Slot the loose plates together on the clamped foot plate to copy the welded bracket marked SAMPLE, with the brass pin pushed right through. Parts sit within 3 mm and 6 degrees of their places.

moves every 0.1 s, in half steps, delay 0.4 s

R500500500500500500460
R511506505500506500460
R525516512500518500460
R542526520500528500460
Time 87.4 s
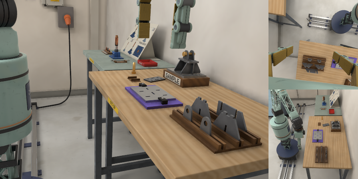C517 R518515413500600500464500593176e436364466

R553532525500534500460
R557534527500536500460
R557536527500538498460
R557534527500538498460
R557534527500538498460
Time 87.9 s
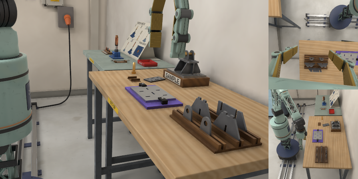C517 R524519416500600500478500598137e440366466

R559534526500538498460
R555536527500538496460
R557534527500538496472
R557534527500536496500
R557534527500536498500
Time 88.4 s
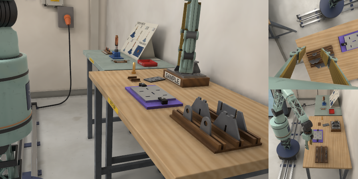C517 R539528423498600500513500599065e453374466

R555534527500538498500
R557536527500538496500
R557536527500538496500
R557534527500538496500
R559534526500538496500
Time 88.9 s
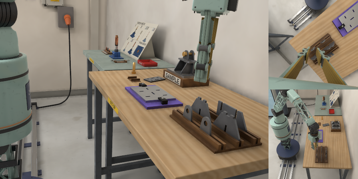C517 R554537430498600500547501588030e465383468

R557534527502536498500
R557534527502536498500
R557536525500538496500
R555536527500538496500
R551530525500532496500
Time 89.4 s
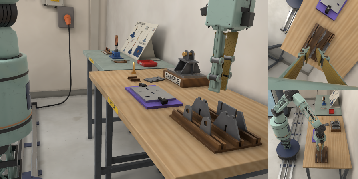C517 R569546437499600500575501566030e477394470

R538524518500524496500
R523512510500516496500
hold
R502502502
hold
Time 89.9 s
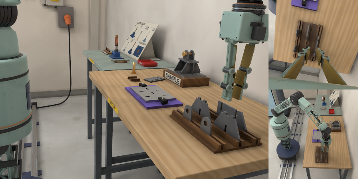C517 R584555444498600500592501539030e489406473

hold
hold
R500502500
R500524502
R502548504
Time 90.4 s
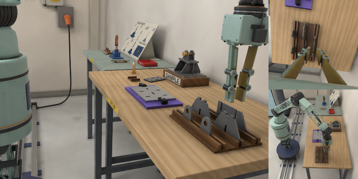C517 R586556445500600500594500535030e490408473

R502564504
R500560502
R500544500
R500526500
R498510500
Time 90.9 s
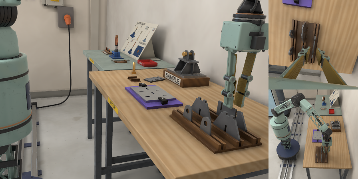C517 R586562445500600500594500535030e492410473

hold
hold
R500500500500500500470
hold
hold
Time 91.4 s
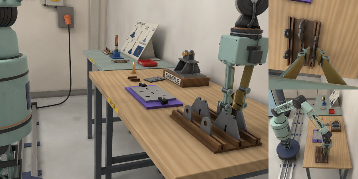C517 R586571445500600500594500535030e495415472

hold
hold
hold
hold
hold
R500468500
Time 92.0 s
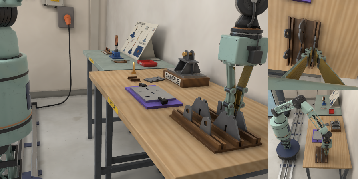C517 R586571445500600500594500535005e495415472

R500434500
R500398500
R500390500500498500500
R495406507500492502500
R489432513500484502500
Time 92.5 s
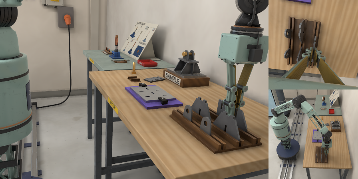C517 R586567445500600500594500535005e495414472

R484468522500474502500
R477488528500466502500
R475498531500462500500
R475498531500462502500
R473498531502462502500
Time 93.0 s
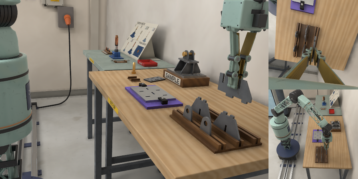C517 R584545447500600500590500543005e486402476

R475500533502462502500
R473498533500462502500
R473500533500462502500
R473498531500462502500
R475496531502462502500
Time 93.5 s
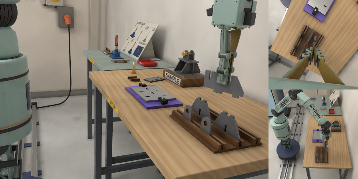C517 R577545455500600500570500571005e482396480

R475498533502462502500
R475500533500462502500
R473500531500462502500
R473498531500462502500
R475500531502462500500
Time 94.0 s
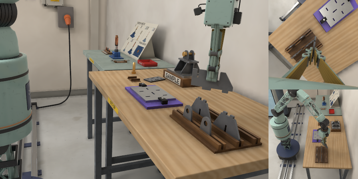C517 R571545464500600500541500591005e478390485

R475500533502462502500
R473498533500462502500
R473498533500462502500
R473498531500462500500
R473500531502462502500
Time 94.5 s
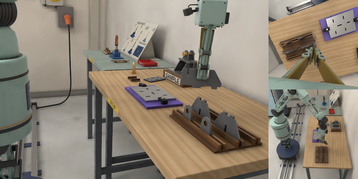C517 R564546472501600500506500600005e475386489

R471498535502462502500
R470498539500462502500
R464500544500462502500
R464500546500462502500
R462500546502462502500
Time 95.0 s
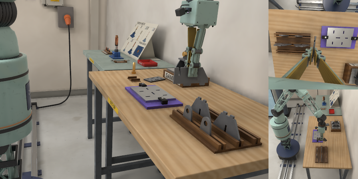C517 R557546481501600500471500596005e471382494

R460498546502462502500
R460500546502462502500
R460500548500462502500
R462500548500462502500
R460500548500462502500
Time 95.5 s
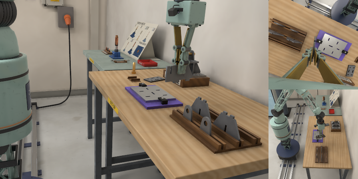C517 R547547492501600499439501580005e467377500

R462500546502462502500
R460500546502462502500
R462500544502462502500
R466504543500462502500
R469510537500462504500
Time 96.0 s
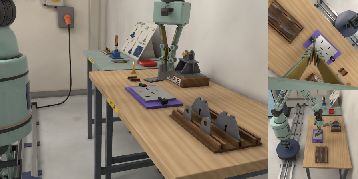C517 R537548505501600499415501553005e461373507

R477516530502462502500
R482522522502462502500
R485526515502462502500
R493534509500462502500
R496538504500462500500
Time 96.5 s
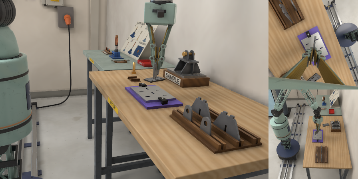C517 R528550516500600499402500520005e458370514

R498540502502462500500
R498538500502464500500
R500532500500470500500
R500520500500478498500
R500510500
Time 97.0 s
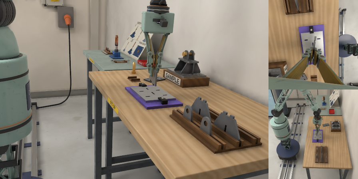C517 R526559519499600500401499484005e462374516

hold
R500498500500500500500
hold
hold
R500502500
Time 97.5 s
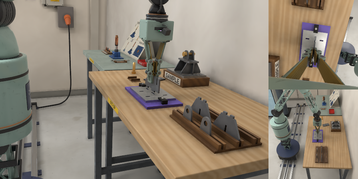C517 R526565519500600500406500465005e468378516

R500506500
R500508500
R500510500
R500512500
R500512500
R498510500
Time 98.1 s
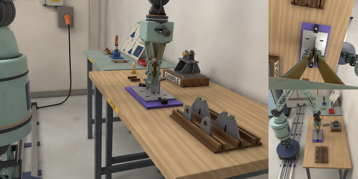C517 R526567519500600500406500465005e468378516

R500506500
R500502500
hold
R500502500498500500500
hold
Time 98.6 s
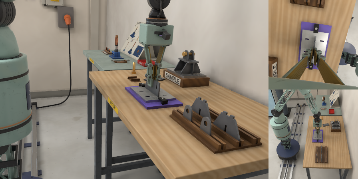C517 R526570519500600500406500465005e471380516

hold
R500504500500500500524
hold
hold
hold
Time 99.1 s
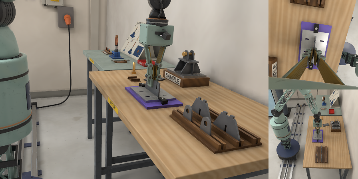C517 R526570519500600500406500465005e471381516

hold
hold
R500494500
R500468500
R500440500
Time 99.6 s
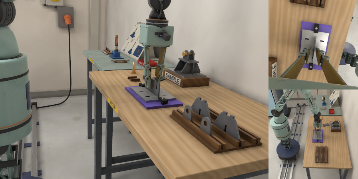C517 R526570519499600500406500465030e471381516

R503422492
R514426479
R533452451
R551484427
R562504412
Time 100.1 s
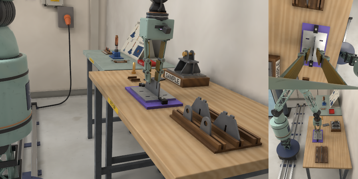C517 R526562519500600500406500465030e467377516

R561508408
R559506408498500498500
R561508408
R561506408
R563506407
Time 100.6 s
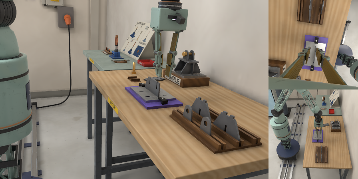C517 R536553502499600501406499465030e464375507

R561508408
R558508410
R549506425
R537506446
R519502472
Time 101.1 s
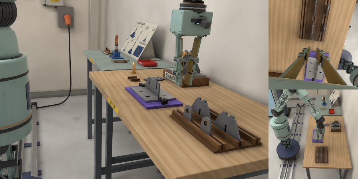C517 R553555479499600501406499465030e473383493

hold
hold
hold
hold
R500524498
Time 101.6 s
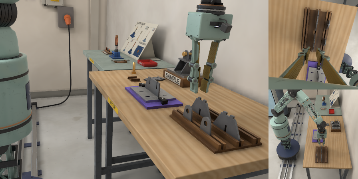C517 R562556465499600501406499465030e479391484

R502546498
R502560498
R500550500
R498536500
R500524500
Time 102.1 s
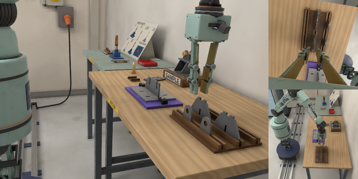C517 R562559464500600500406500465030e479391484

hold
R500502500
hold
R500500500500500500470
hold
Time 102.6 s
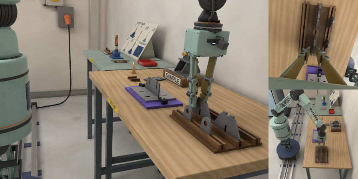C517 R562569464500600500406500465030e485397483

hold
hold
hold
hold
hold
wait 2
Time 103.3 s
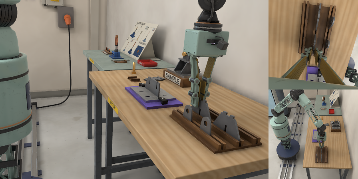C517 R562569464500600500406500465005e485397483

hold
R500468500
R500432500
R500398500
R500394502500502500500
R495408511500508502500
R488432523500516502500
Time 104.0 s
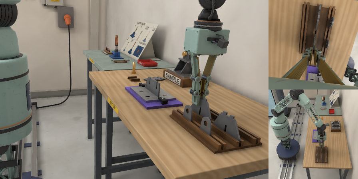C517 R562566464500600500406500465005e484396483

R482466538500526502500
R475488549500534500500
R471498551500538500500
R471496553500538500500
R471496553502538502500
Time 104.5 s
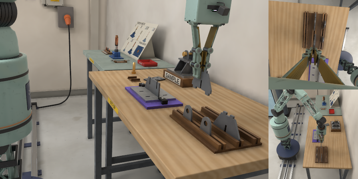C517 R560543468500600500404500473005e472384487

R473498553502538502500
R473496553502538502500
R471496553500538502500
R471496553500538502500
R471498553502538502500
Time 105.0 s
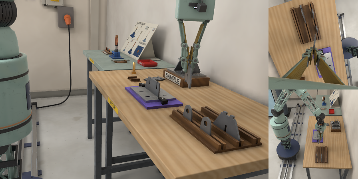C517 R553543481501600500400501508005e467378494

R471496553502538502500
R471498553502538502500
R473498553500538502500
R473496553500538500500
R471496553502538502500
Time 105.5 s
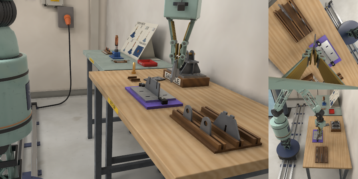C517 R545542495500600500409500542005e463374502

R469496551502538502500
R473498551502538502500
R471498553500538502500
R473498553500538502500
R473502551502536502500
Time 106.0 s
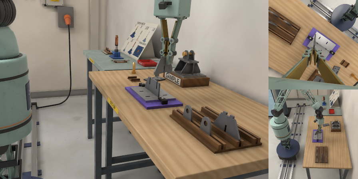C517 R538542509501600500430501571005e458370510

R478516540502528500500
R485534528502520500500
R493542513502510502500
R498536504
R500520500
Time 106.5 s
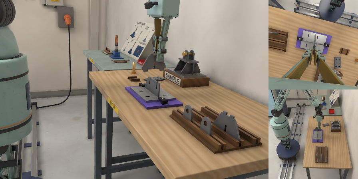C517 R531542523500600499459501591005e454368517

R500506500500500500500
hold
hold
hold
R500504500
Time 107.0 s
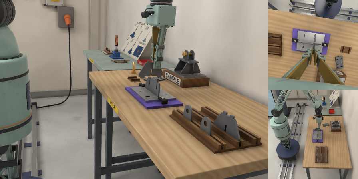C517 R529551526500600500464500593005e459371519

R500510498
R500516498
R498518500
R498520500
R500522500
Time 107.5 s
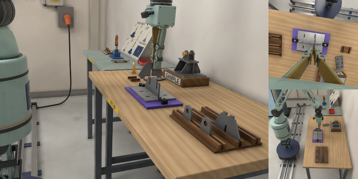C517 R529551526500600500465500593005e459371519

R500522500
R500522500
R500522500
R500522500
R500522500
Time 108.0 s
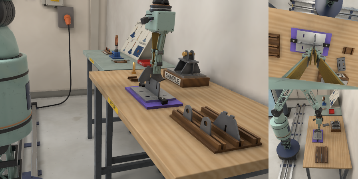C517 R529557525500600500464500593005e463374520

R500522500
R500522500
R500520500
R500516500
R500512500
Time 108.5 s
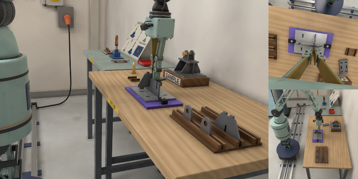C517 R529564525500600500464500593005e467378520

R500506500
hold
hold
R500504500500500500524
hold
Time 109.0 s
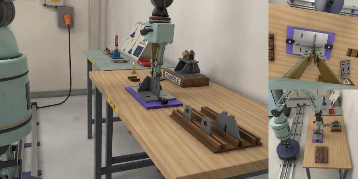C517 R529568525500600500465500594005e471381520

hold
hold
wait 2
R500482500
R500450500
R502424496500498500500
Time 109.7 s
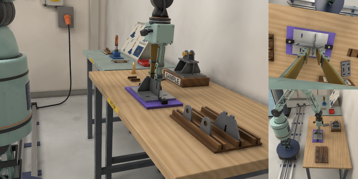C517 R529568525500600500465500594030e471381520

R507418485500494500500
R517438466500484502500
R526470441500472502500
R537498424500464502500
R540508418500462502500
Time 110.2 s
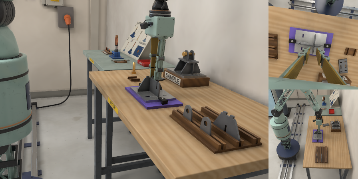C517 R529559525501600500464500593030e465376520

R540506418498460500500
R540506418498460498500
R538504416498460498500
R538506416498462498500
R540508418498462498500
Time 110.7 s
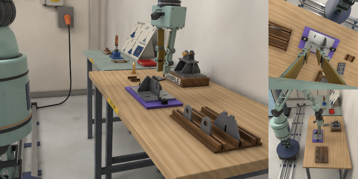C517 R536551510499600501442499581030e464374510

R540506418498460498500
R540504418496460496500
R538504418496462496500
R538504420498462498500
R538506418498460498500
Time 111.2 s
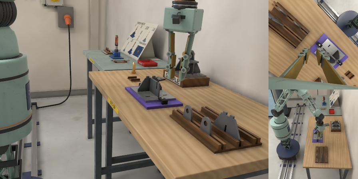C517 R547553489499600502417498555030e470380497

R540506418498460498500
R538506418498462498500
R540506418498462496500
R538506420498462496500
R538504418496462496500
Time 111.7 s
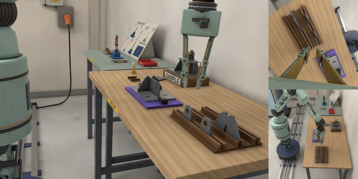C517 R557554467499600501402499521030e475387485

R540506420496460498500
R535506428498464498500
R527504443498474498500
R517502464498484496500
hold
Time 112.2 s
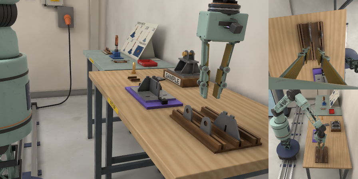C517 R568555446499600501401499485030e481396473

hold
R500500502
hold
hold
hold
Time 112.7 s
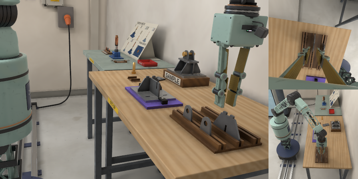C517 R574556433499600501407500464030e484403466

R500524498
R500546496
R500560498
R500550500
R500536500
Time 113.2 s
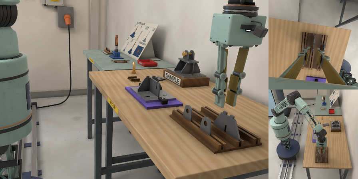C517 R574556433500600500406500465030e484402467

R500524500
R500508500
hold
hold
R498500500500500500470
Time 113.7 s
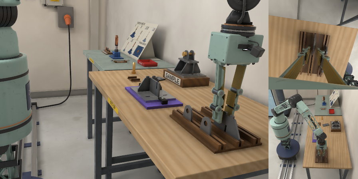C517 R574569433500600500406500465030e488409465

R500500500
hold
hold
hold
hold
hold
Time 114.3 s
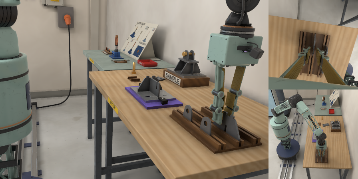C517 R574569433500600500406500465021e489409465

hold
R500468500
R500432500
R498398500
R498392502500502500500
R493408513500508502500
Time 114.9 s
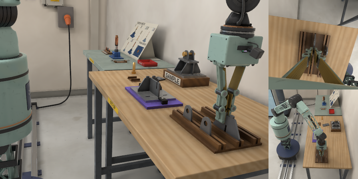C517 R574569433500600500406500465005e489409465

R487432527500516502500
R478468546500526502500
R472486561500534502500
R466496566500538502500
R466496568500540502500
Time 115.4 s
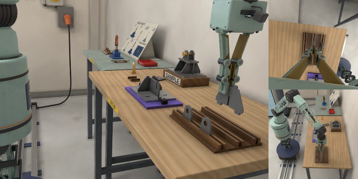C517 R573545434501600500405501469005e480397468

R466496566502540502500
R466498566502538502500
R466498566502538502500
R466496568502538502500
R466496568502538502500
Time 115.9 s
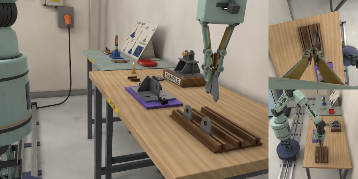C517 R565543451501600499400501501005e474388477

R468496565500538502500
R468496565500538502500
R466496566502538502500
R466498566502538502500
R466496566502538502500
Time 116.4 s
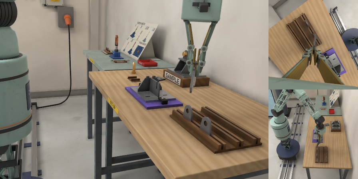C517 R556542468501600500407501536005e469381487

R468498567502538502500
R466496566502538502500
R466496566502538502500
R466496566502538502500
R468498565502536502500
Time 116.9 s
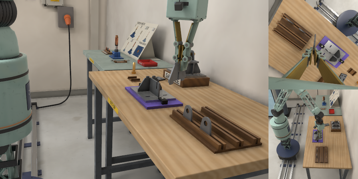C517 R547542485501600499426501567005e464375497

R468502561502534502500
R475518549502528502500
R481534534502520502500
R492542517502510502500
R497538506502504502500
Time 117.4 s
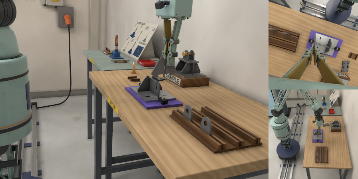C517 R538542503501600499453501588005e458370506

R500520500
R500504500
hold
hold
hold
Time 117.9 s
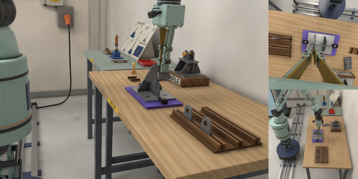C517 R535551509500600500465500594005e462373510

R502502500
R502508500500500502500
R500516500
R500520500
R500522500
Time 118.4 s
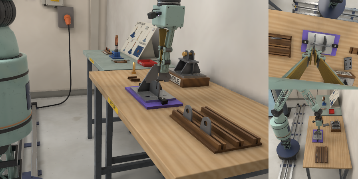C517 R535551509501600500465500594005e462373510

R500522500
R500522500
R500522500
R500522500
R500522500
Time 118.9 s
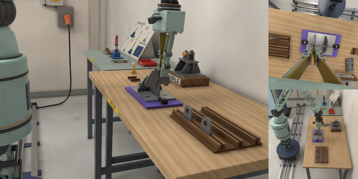C517 R535556509500600500465499594005e465376510

R500520500
R500520500
R500522500
R500522500
R500518500
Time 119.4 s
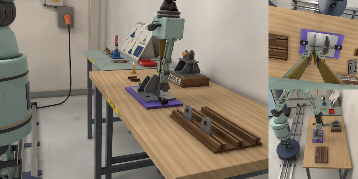C517 R535562509500600500465499594005e470379510

R500512500
R502506500
hold
hold
R500504500500500500524
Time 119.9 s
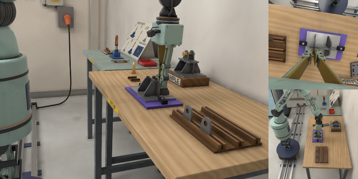C517 R535568509500600500465500594005e473382510

hold
hold
hold
hold
hold
R500482500
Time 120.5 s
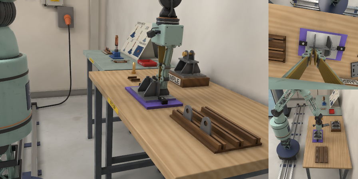C517 R535568509500600500465500594011e474383510

R500450500
R499424508
R500416520500498500500
R500438546500494502540
R500470580500490502540
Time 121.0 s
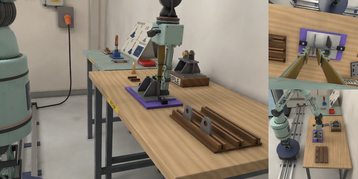C517 R535566509500600500465500594030e473382510

R500498606500488502540
R499508615500488500540
R499506615500488500533
R499506615502488500500
R499506617502486502500
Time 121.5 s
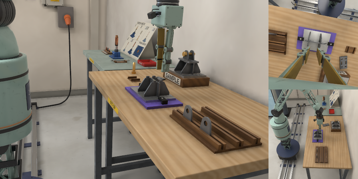C517 R535551521500600500460500592040e462373515

R499506615504486500500
R499510617504488500500
R497514613504488500500
R499520613504486500500
R499528611504488500500
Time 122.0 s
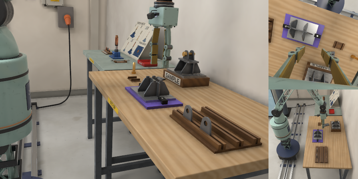C517 R535552551500600498450501587080e463376533

R499530599504490500500
R500526578504490500500
R501516548
R500508520
hold
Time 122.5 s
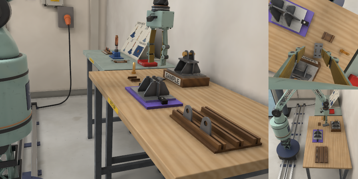C517 R534558581500600498441502581080e464381551

hold
hold
hold
hold
R500522500
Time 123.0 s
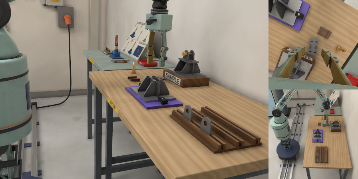C517 R534560589500600499438501578080e466385558

R502546500
R502564500
R500566500
R500560500500500500500
R500554500
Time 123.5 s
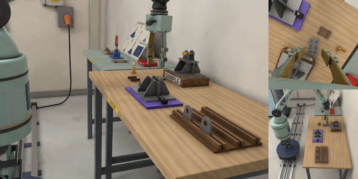C517 R534563589500600500438500578080e466386558

R500536500
R500522500
R500510500
hold
hold
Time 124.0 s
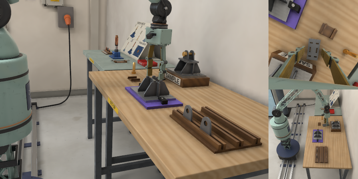C517 R535579589499600500438500578080e475395562

R500498500500500500469
hold
hold
hold
hold
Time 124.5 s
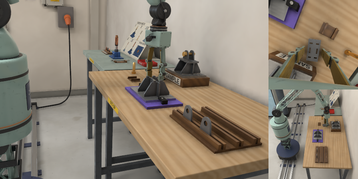C517 R535581589500600500438500578080e476397563

hold
hold
hold
R500470500
R502438500
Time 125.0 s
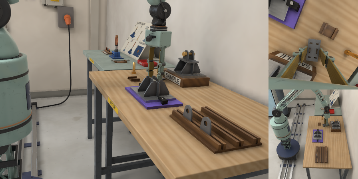C517 R535581589500600500438500578057e476397562

R500408498
R499404492500496500500
R495424472500486502500
R495448448500478502500
R495476428500470502500
R490484419500466502500
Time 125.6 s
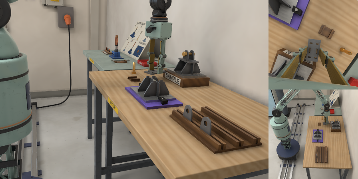C517 R535568589500600500438500578057e471390560

R492488416498464500500
R492488416498464500500
R490488417496464500500
R490488417496464500500
R492486416496464500500
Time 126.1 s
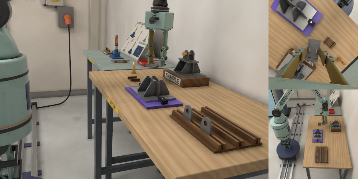C517 R533557573500600501420499560057e464381548

R492488416496464500500
R492488416498464500500
R490486419498464500500
R490488417496464502500
R492488416496464500500
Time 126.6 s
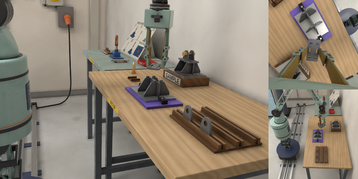C517 R531555551500600501405500530057e462376535

R492488416496464500500
R490488421498464500500
R493498432498466500500
R495512448496466500500
R497522472496472500500
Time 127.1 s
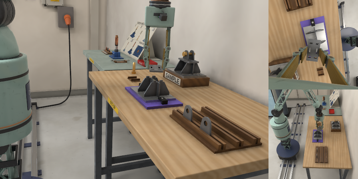C517 R529552529500600501400500497057e460372522

R499524490496480500500
R500516500498490500500
hold
hold
R500498500500500500500
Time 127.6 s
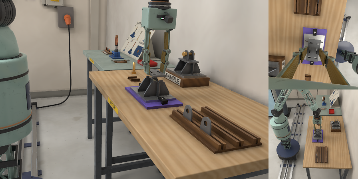C517 R527554515500600500405500468057e460372513

hold
hold
hold
R500502500
R500506500
R500510500
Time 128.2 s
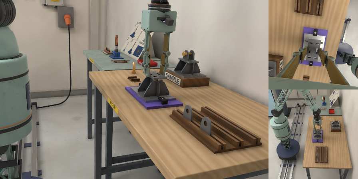C517 R527556515500600500406500465057e462373514

R498512500
R498512500
R500512500
R500508500
R500506500
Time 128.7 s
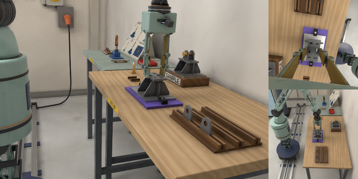C517 R527558515500600500406500465057e463374514

hold
hold
hold
R500504500500500500520
hold
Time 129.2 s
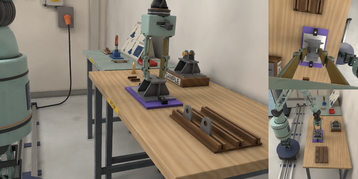C517 R527560515500600500406500465057e465375514

hold
hold
R500500500
hold
R502486500
R502458498
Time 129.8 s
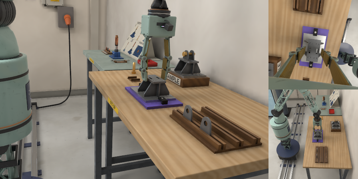C517 R527561515500600500406500465077e465376514

R506446479
R515462452
R527488425500500502460
R533504408500500502460
R535510402500500500460
R539512400498500498460
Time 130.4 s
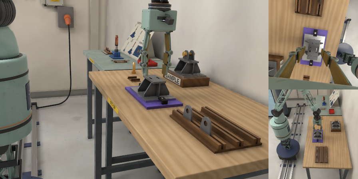C517 R527554514501600500406500465077e460372513

R537512400498500498470
R537512400
R537514400
R537512400
R535512400
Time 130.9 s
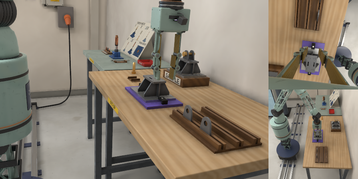C517 R536554491500600501406500465046e464376499

R535512400
R532512413
R525510431
R516506458
R508502481
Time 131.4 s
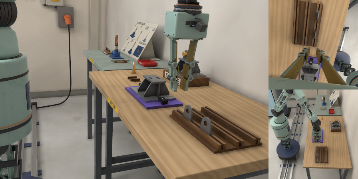C517 R545556465499600502406500465030e470383483

R502500496
hold
hold
hold
R500522502
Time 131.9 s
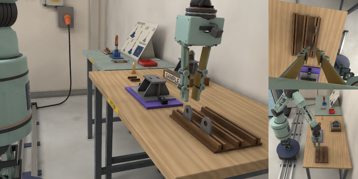C517 R551558449500600501406500465030e474389474

R500544500
R500556500
R498548500500500500500
R498534500
R500522500
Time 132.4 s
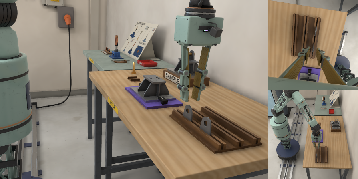C517 R551559450501600500406500465030e474389475

hold
R500502500
hold
R500500500500500500470
hold
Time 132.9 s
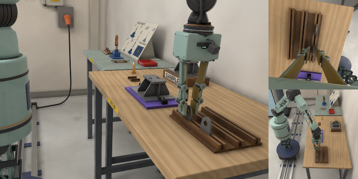C517 R551571450500600500406500465030e480395473

hold
hold
hold
hold
hold
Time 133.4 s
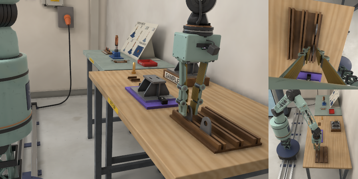C517 R551571450500600500406500465022e480395473

hold
R500466500
R498434504
R492416521
R488428543
R479446572
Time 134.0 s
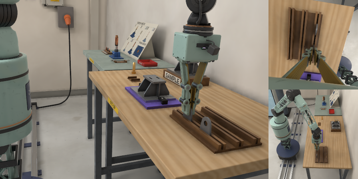C517 R551571450500600500406500465005e480395473

R471462595
R470474607
R468474610
R468474608
R468474608
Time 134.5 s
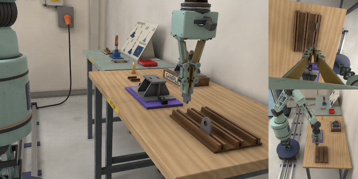C517 R548554458501600500406501465005e470383481

R468474608
R468474608
R468472608
R470478605
R474498585
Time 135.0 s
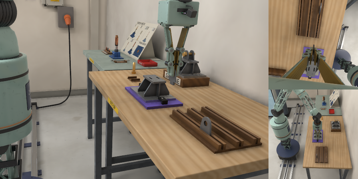C517 R540547486501600498406501465005e462374498

R484520560
R493536529
R497538510
R500526500
hold
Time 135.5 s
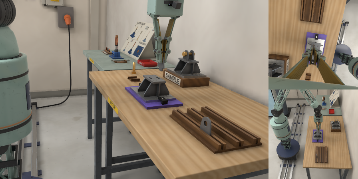C517 R532541513501600498406500465005e454367513

hold
hold
hold
R500504498
R502508498
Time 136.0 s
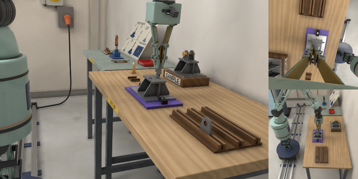C517 R531548517500600500406500465005e459371514

R502512498
R500512500
R500512500
R500512500
R500512500
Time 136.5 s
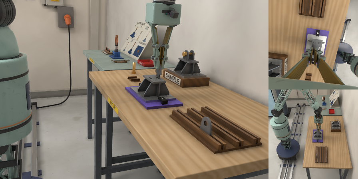C517 R531550517500600500406500465005e459371514

R500512500
R500510500
R500508500
hold
R500504500
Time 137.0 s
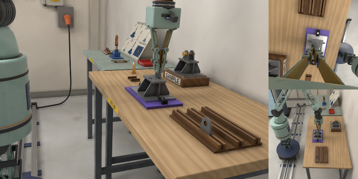C517 R531553517500600500406500465005e461373514

hold
hold
R500504500500500500524
hold
hold
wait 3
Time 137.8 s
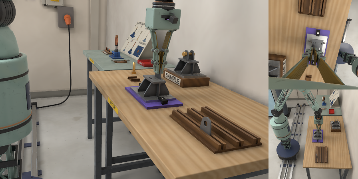C517 R531554517500600500406500465005e462373514

R500484500
R500456500
R501432494
R506428483
R514450458
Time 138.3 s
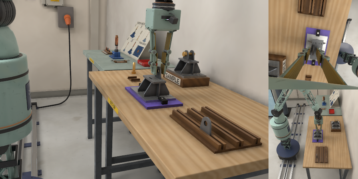C517 R531554517500600500406500465030e463374514

R522486432
R529514409
R531524403
R531522401
R531522401
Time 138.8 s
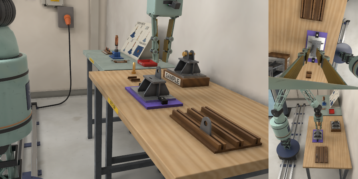C517 R532540513501600500406501465030e454367512

R533524400
R531524401
R531522401
R533522400
R531524401
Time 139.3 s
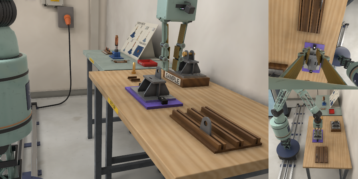C517 R540545488499600501406500465030e461373498

R531524401
R533524400
R533522400
R533524400
R531524401
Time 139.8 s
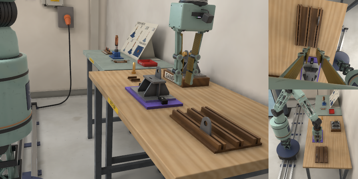C517 R548550462499600502406500465030e469382483

R528522411
R521516430
R514510456
R506504479
R502502496
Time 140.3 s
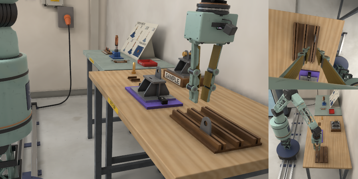C517 R557556437499600502406499465030e476393467

hold
hold
hold
hold
R500522500
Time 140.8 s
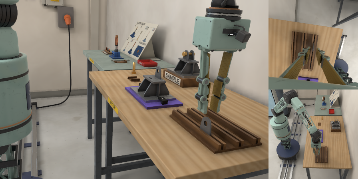C517 R560558426500600501406500465030e477397462

R500544498
R500556498
R498548500
R500532500
R500522500
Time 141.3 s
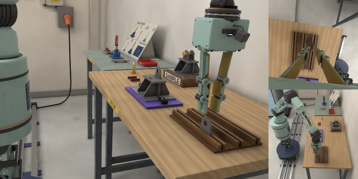C517 R560559426500600500406500465030e478398462

hold
R500502500
hold
R500500500500500500470
hold
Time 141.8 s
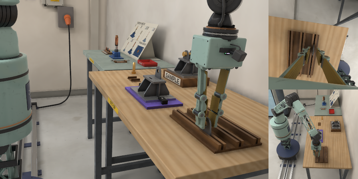C517 R560571426500600500406500465030e482404460

hold
hold
hold
hold
hold
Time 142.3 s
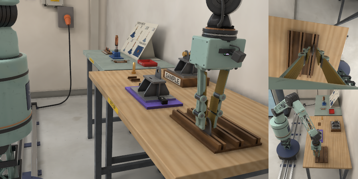C517 R560571426500600500406500465021e482404460

hold
R500468500
R498434504
R490416521
R484430542
R471452571
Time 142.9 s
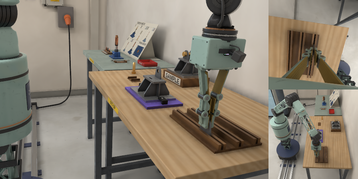C517 R560571426500600500406500465005e482404460

R461468592
R458480605
R456480607
R456478605
R456480605
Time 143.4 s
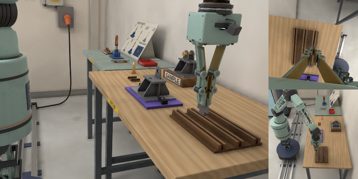C517 R556554434501600500406501465005e474391467

R456480605
R456480605
R456478605
R458480605
R458480605
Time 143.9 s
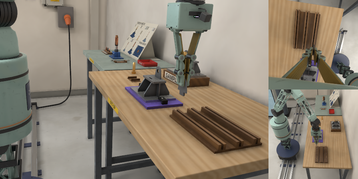C517 R545549462501600498406501465005e465379484

R458480607
R456480607
R458484603
R466502582
R477524556
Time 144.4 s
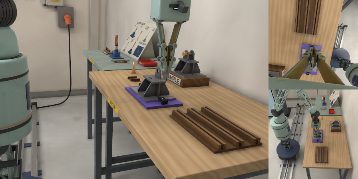C517 R533544489501600498406501465005e456369500

R489540529
R497540510
R502524500
hold
hold
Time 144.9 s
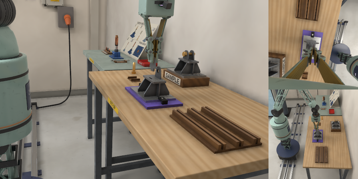C517 R524543512501600498406500465005e450365513

hold
hold
R498504500
R500508500
R500512500
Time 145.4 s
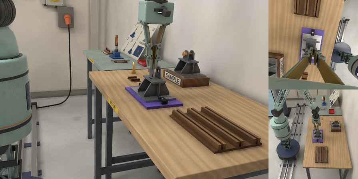C517 R523548514500600500406500465005e454368512

R500512500
R500512500
R500512500
R500514500
R500512500
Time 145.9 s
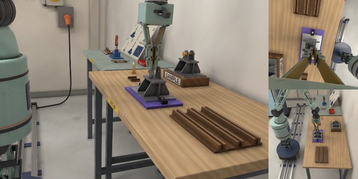C517 R523550514500600500406500465005e456368513

R500510500
R500508500
hold
hold
R500504500500500500510
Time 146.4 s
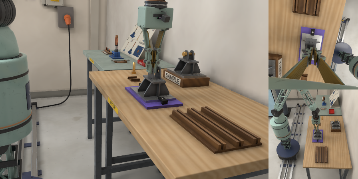C517 R523553514500600500406500465005e458370513

R500504500500500500509
hold
hold
hold
hold
R500482500
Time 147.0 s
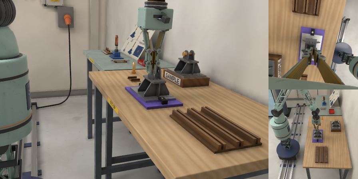C517 R523554514500600500406500465010e459371513

R500452500
R497430508498500498500
R496428522493498495500
R492452547489494493533
R486484568483492490500
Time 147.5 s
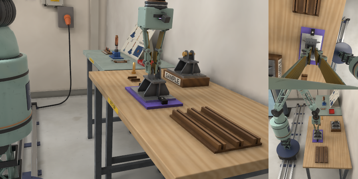C517 R523552514500600500406500465015e458370513

R484510582479490488500
R482516586477490486500
R482514586478490484500
R482514586478490484500
R482516584481490486500
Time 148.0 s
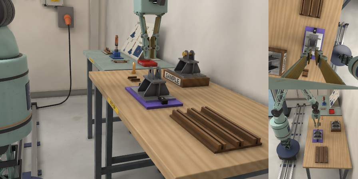C517 R521540524507599491408503461020e445362520

R484516584481490486500
R484514584480490484500
R482514586480490484500
R482516586478490484500
R482516586478488484500
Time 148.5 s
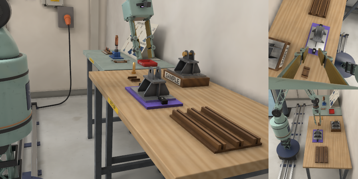C517 R516544547522594473413506452048e442364543

R483518590478488484500
R483516592478488484500
R481518596476488482500
R480520600474488482500
R480522604474488480500
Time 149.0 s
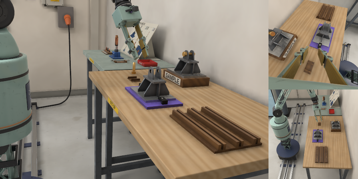C517 R511548570538582458419508442048e439371569

R480526606474486480500
R478528605472486479500
R478530605472486479500
R478532603472486479500
R482528586476488482500
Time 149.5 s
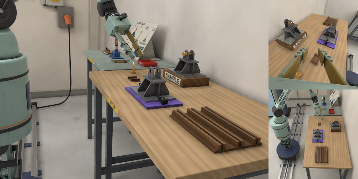C517 R506553596555564446427506432048e434387602

R488522565483490486500
R495512535
R497506512498496496500
hold
hold
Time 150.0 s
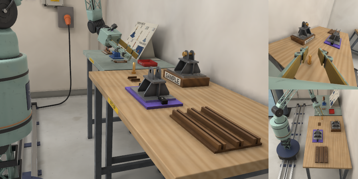C517 R501560622569541440435501424048e425413632

hold
hold
hold
R515516487
R526536477
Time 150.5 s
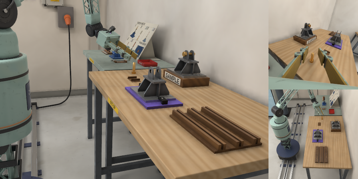C517 R500561624572537441436501423048e423419638

R522556482
R506562495
R498560500500498500500
R500554500
R500540500
R500526502
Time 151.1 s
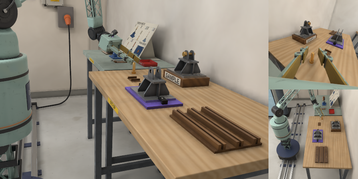C517 R504568621571537441436500423048e428424638

R500512500
hold
R500500500
R500498500500500502469
hold
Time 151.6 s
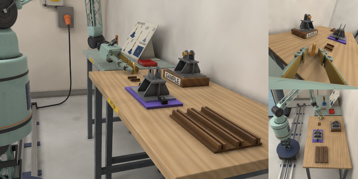C517 R504580621572537441436500423048e430435644

R500500500
hold
hold
hold
hold
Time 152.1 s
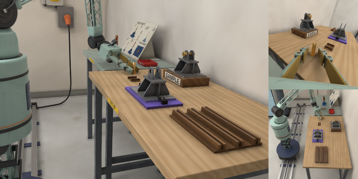C517 R504581621572538441437500423046e430435643

hold
R500468500500500500490
R500434500
R498406500
R500396500
R502392498
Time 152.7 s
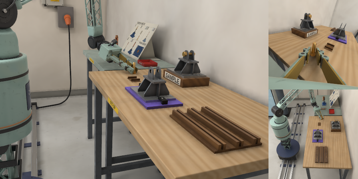C517 R504581621572538441436500423024e430435643

R501396492498502500500
R500416476497500506500
R500438460497496514500
R502464440496494522500
R501482424497492528500
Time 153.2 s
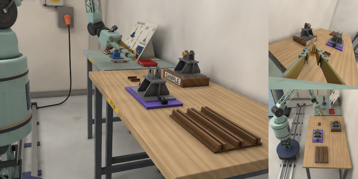C517 R504558621572539442437500422024e425414633

R502494415497492534500
R499498412498492538500
R499500410498492538500
R499500410500492538500
R501498409500492538500
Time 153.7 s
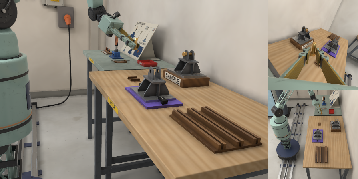C517 R504543609568548445442489419024e424394616

R499498410500492538500
R499498410498490538500
R501498409497490536500
R501500407497492536500
R499500410497492536500
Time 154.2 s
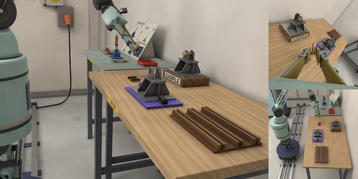C517 R504544585553568450457470415024e430378592

R499498410497490536500
R499498410497490536500
R501500409497490536500
R501500411496490537500
R499498410496490537500
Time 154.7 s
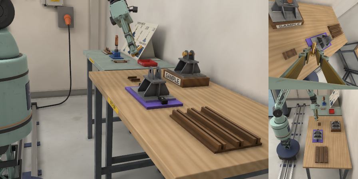C517 R504544561533582453478458412024e436369568

R499498410496490537500
R499500410496488537500
R501500409496488537500
R501502411493490535500
R502504417493490533500
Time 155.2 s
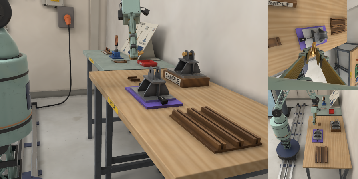C517 R504544537508588454502454411024e444367550

R506514437494490525500
R512524461496492517500
R521536486495496509500
R524544502
R521540508
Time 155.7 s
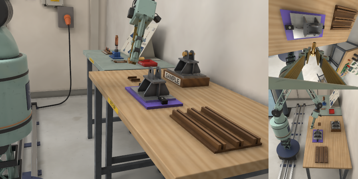C517 R504544514484587453525457413024e456372537

R515528507
hold
R502502502
hold
R500500500
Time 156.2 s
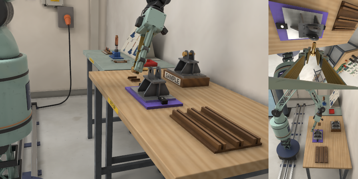C517 R509553509477583450532458415024e469382537

hold
hold
hold
R504500502
R510500503
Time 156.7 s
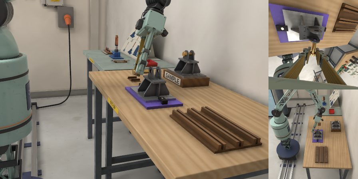C517 R510555510478584450532458415024e470382537

R515500507
R517500506
R519500508
R521500508500498498500
R521500508
R517500506500500496500
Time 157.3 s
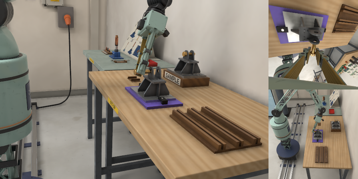C517 R512555510478584450532458415024e471383538

R510502503505500489500
R502504500508500479500
R496504498510498475500
R496504498510500477500
R496502498508500483500
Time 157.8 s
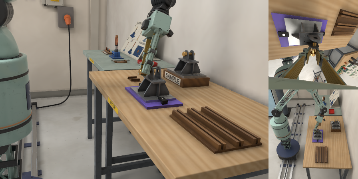C517 R517555512479584450532457415024e472385539

R498500500505500489513
R498500500502502496500
hold
hold
R500500500500500500500
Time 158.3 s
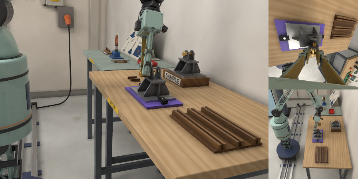C517 R516556512496590456524458412024e464377536

R496500498501496494500
R487500495503494486500
R479500494504492480500
R477500494506490477500
R478500496506490479500
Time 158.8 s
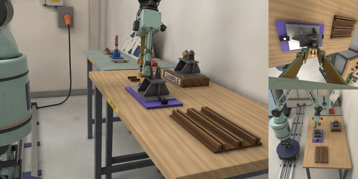C517 R516556512498590457523459412038e463376535

R480498496506492481500
R483502496506492483500
R485502495505494485500
R488500497503496490500
hold
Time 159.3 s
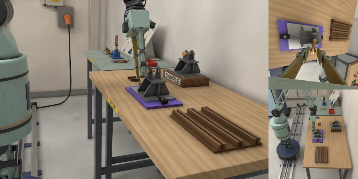C517 R512557511516591461522458412038e456370533

hold
R500502500500500500500
hold
hold
hold
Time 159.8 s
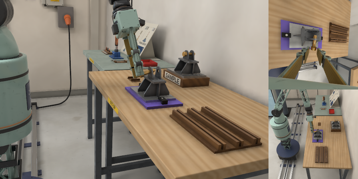C517 R508557510528589465522459411038e452368532

R500500500500500500479
hold
hold
hold
hold
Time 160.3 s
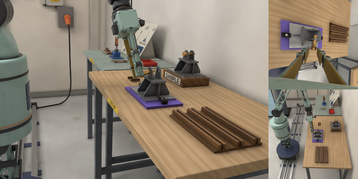C517 R508557510528589465522459411038e452368532

hold
R502498500500500502500
R504496502497500508500
R508492503493500515500
R510490503492500519500
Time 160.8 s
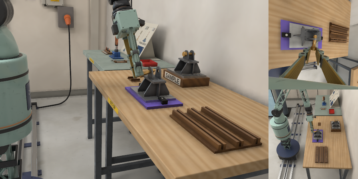C517 R508557510528589465522459412024e452368532

R510488503492500521500
R511488505494500519500
R511490505492500519500
R513492507495500513500
R515496509497500506500
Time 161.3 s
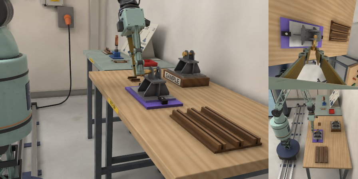C517 R510555510517591461527458413024e453368533

R517498506
R521500506
R519500506
R517500508
R517498506
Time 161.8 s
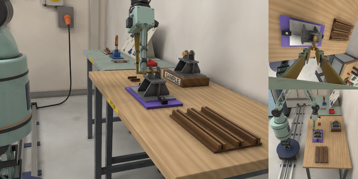C517 R513553512505590457532458415024e456371535

R512500503
R506500501
hold
hold
hold
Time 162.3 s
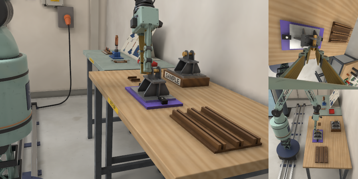C517 R517553514506590457532458415024e458373536

R498500500500500500517
hold
hold
R500500498
R500496500
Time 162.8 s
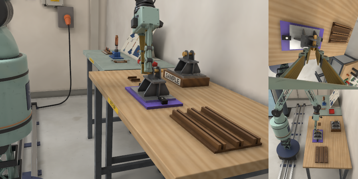C517 R518553514506590457532457415024e459373536

R495478509
R488458517
R482440524
R483432528500498500540
R481428530500500502540
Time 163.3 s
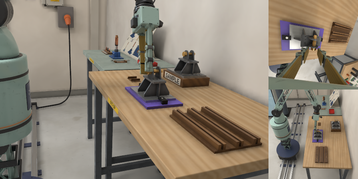C517 R517553514506590457532457415042e458373536

R481430528500500502540
R486444523500502502540
R490458517500502502540
R497478510500502502540
R500494502500500502528
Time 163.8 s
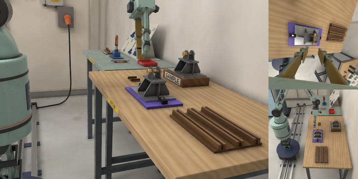C517 R513536521507590457532457415056e444364536

hold
hold
hold
hold
hold
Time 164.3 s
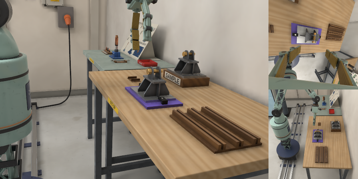C517 R511528524507590458532458415120e436359536

hold
hold
hold
hold
hold
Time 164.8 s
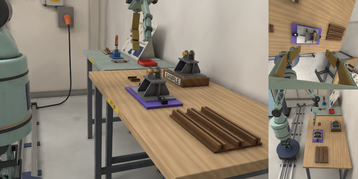C517 R511528524506590458532458415120e436359536

hold
hold
hold
hold
hold
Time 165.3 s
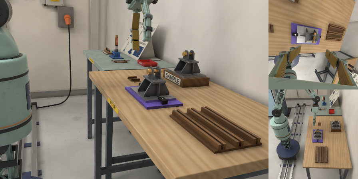C517 R511528524506590458532458415120e436359536

done
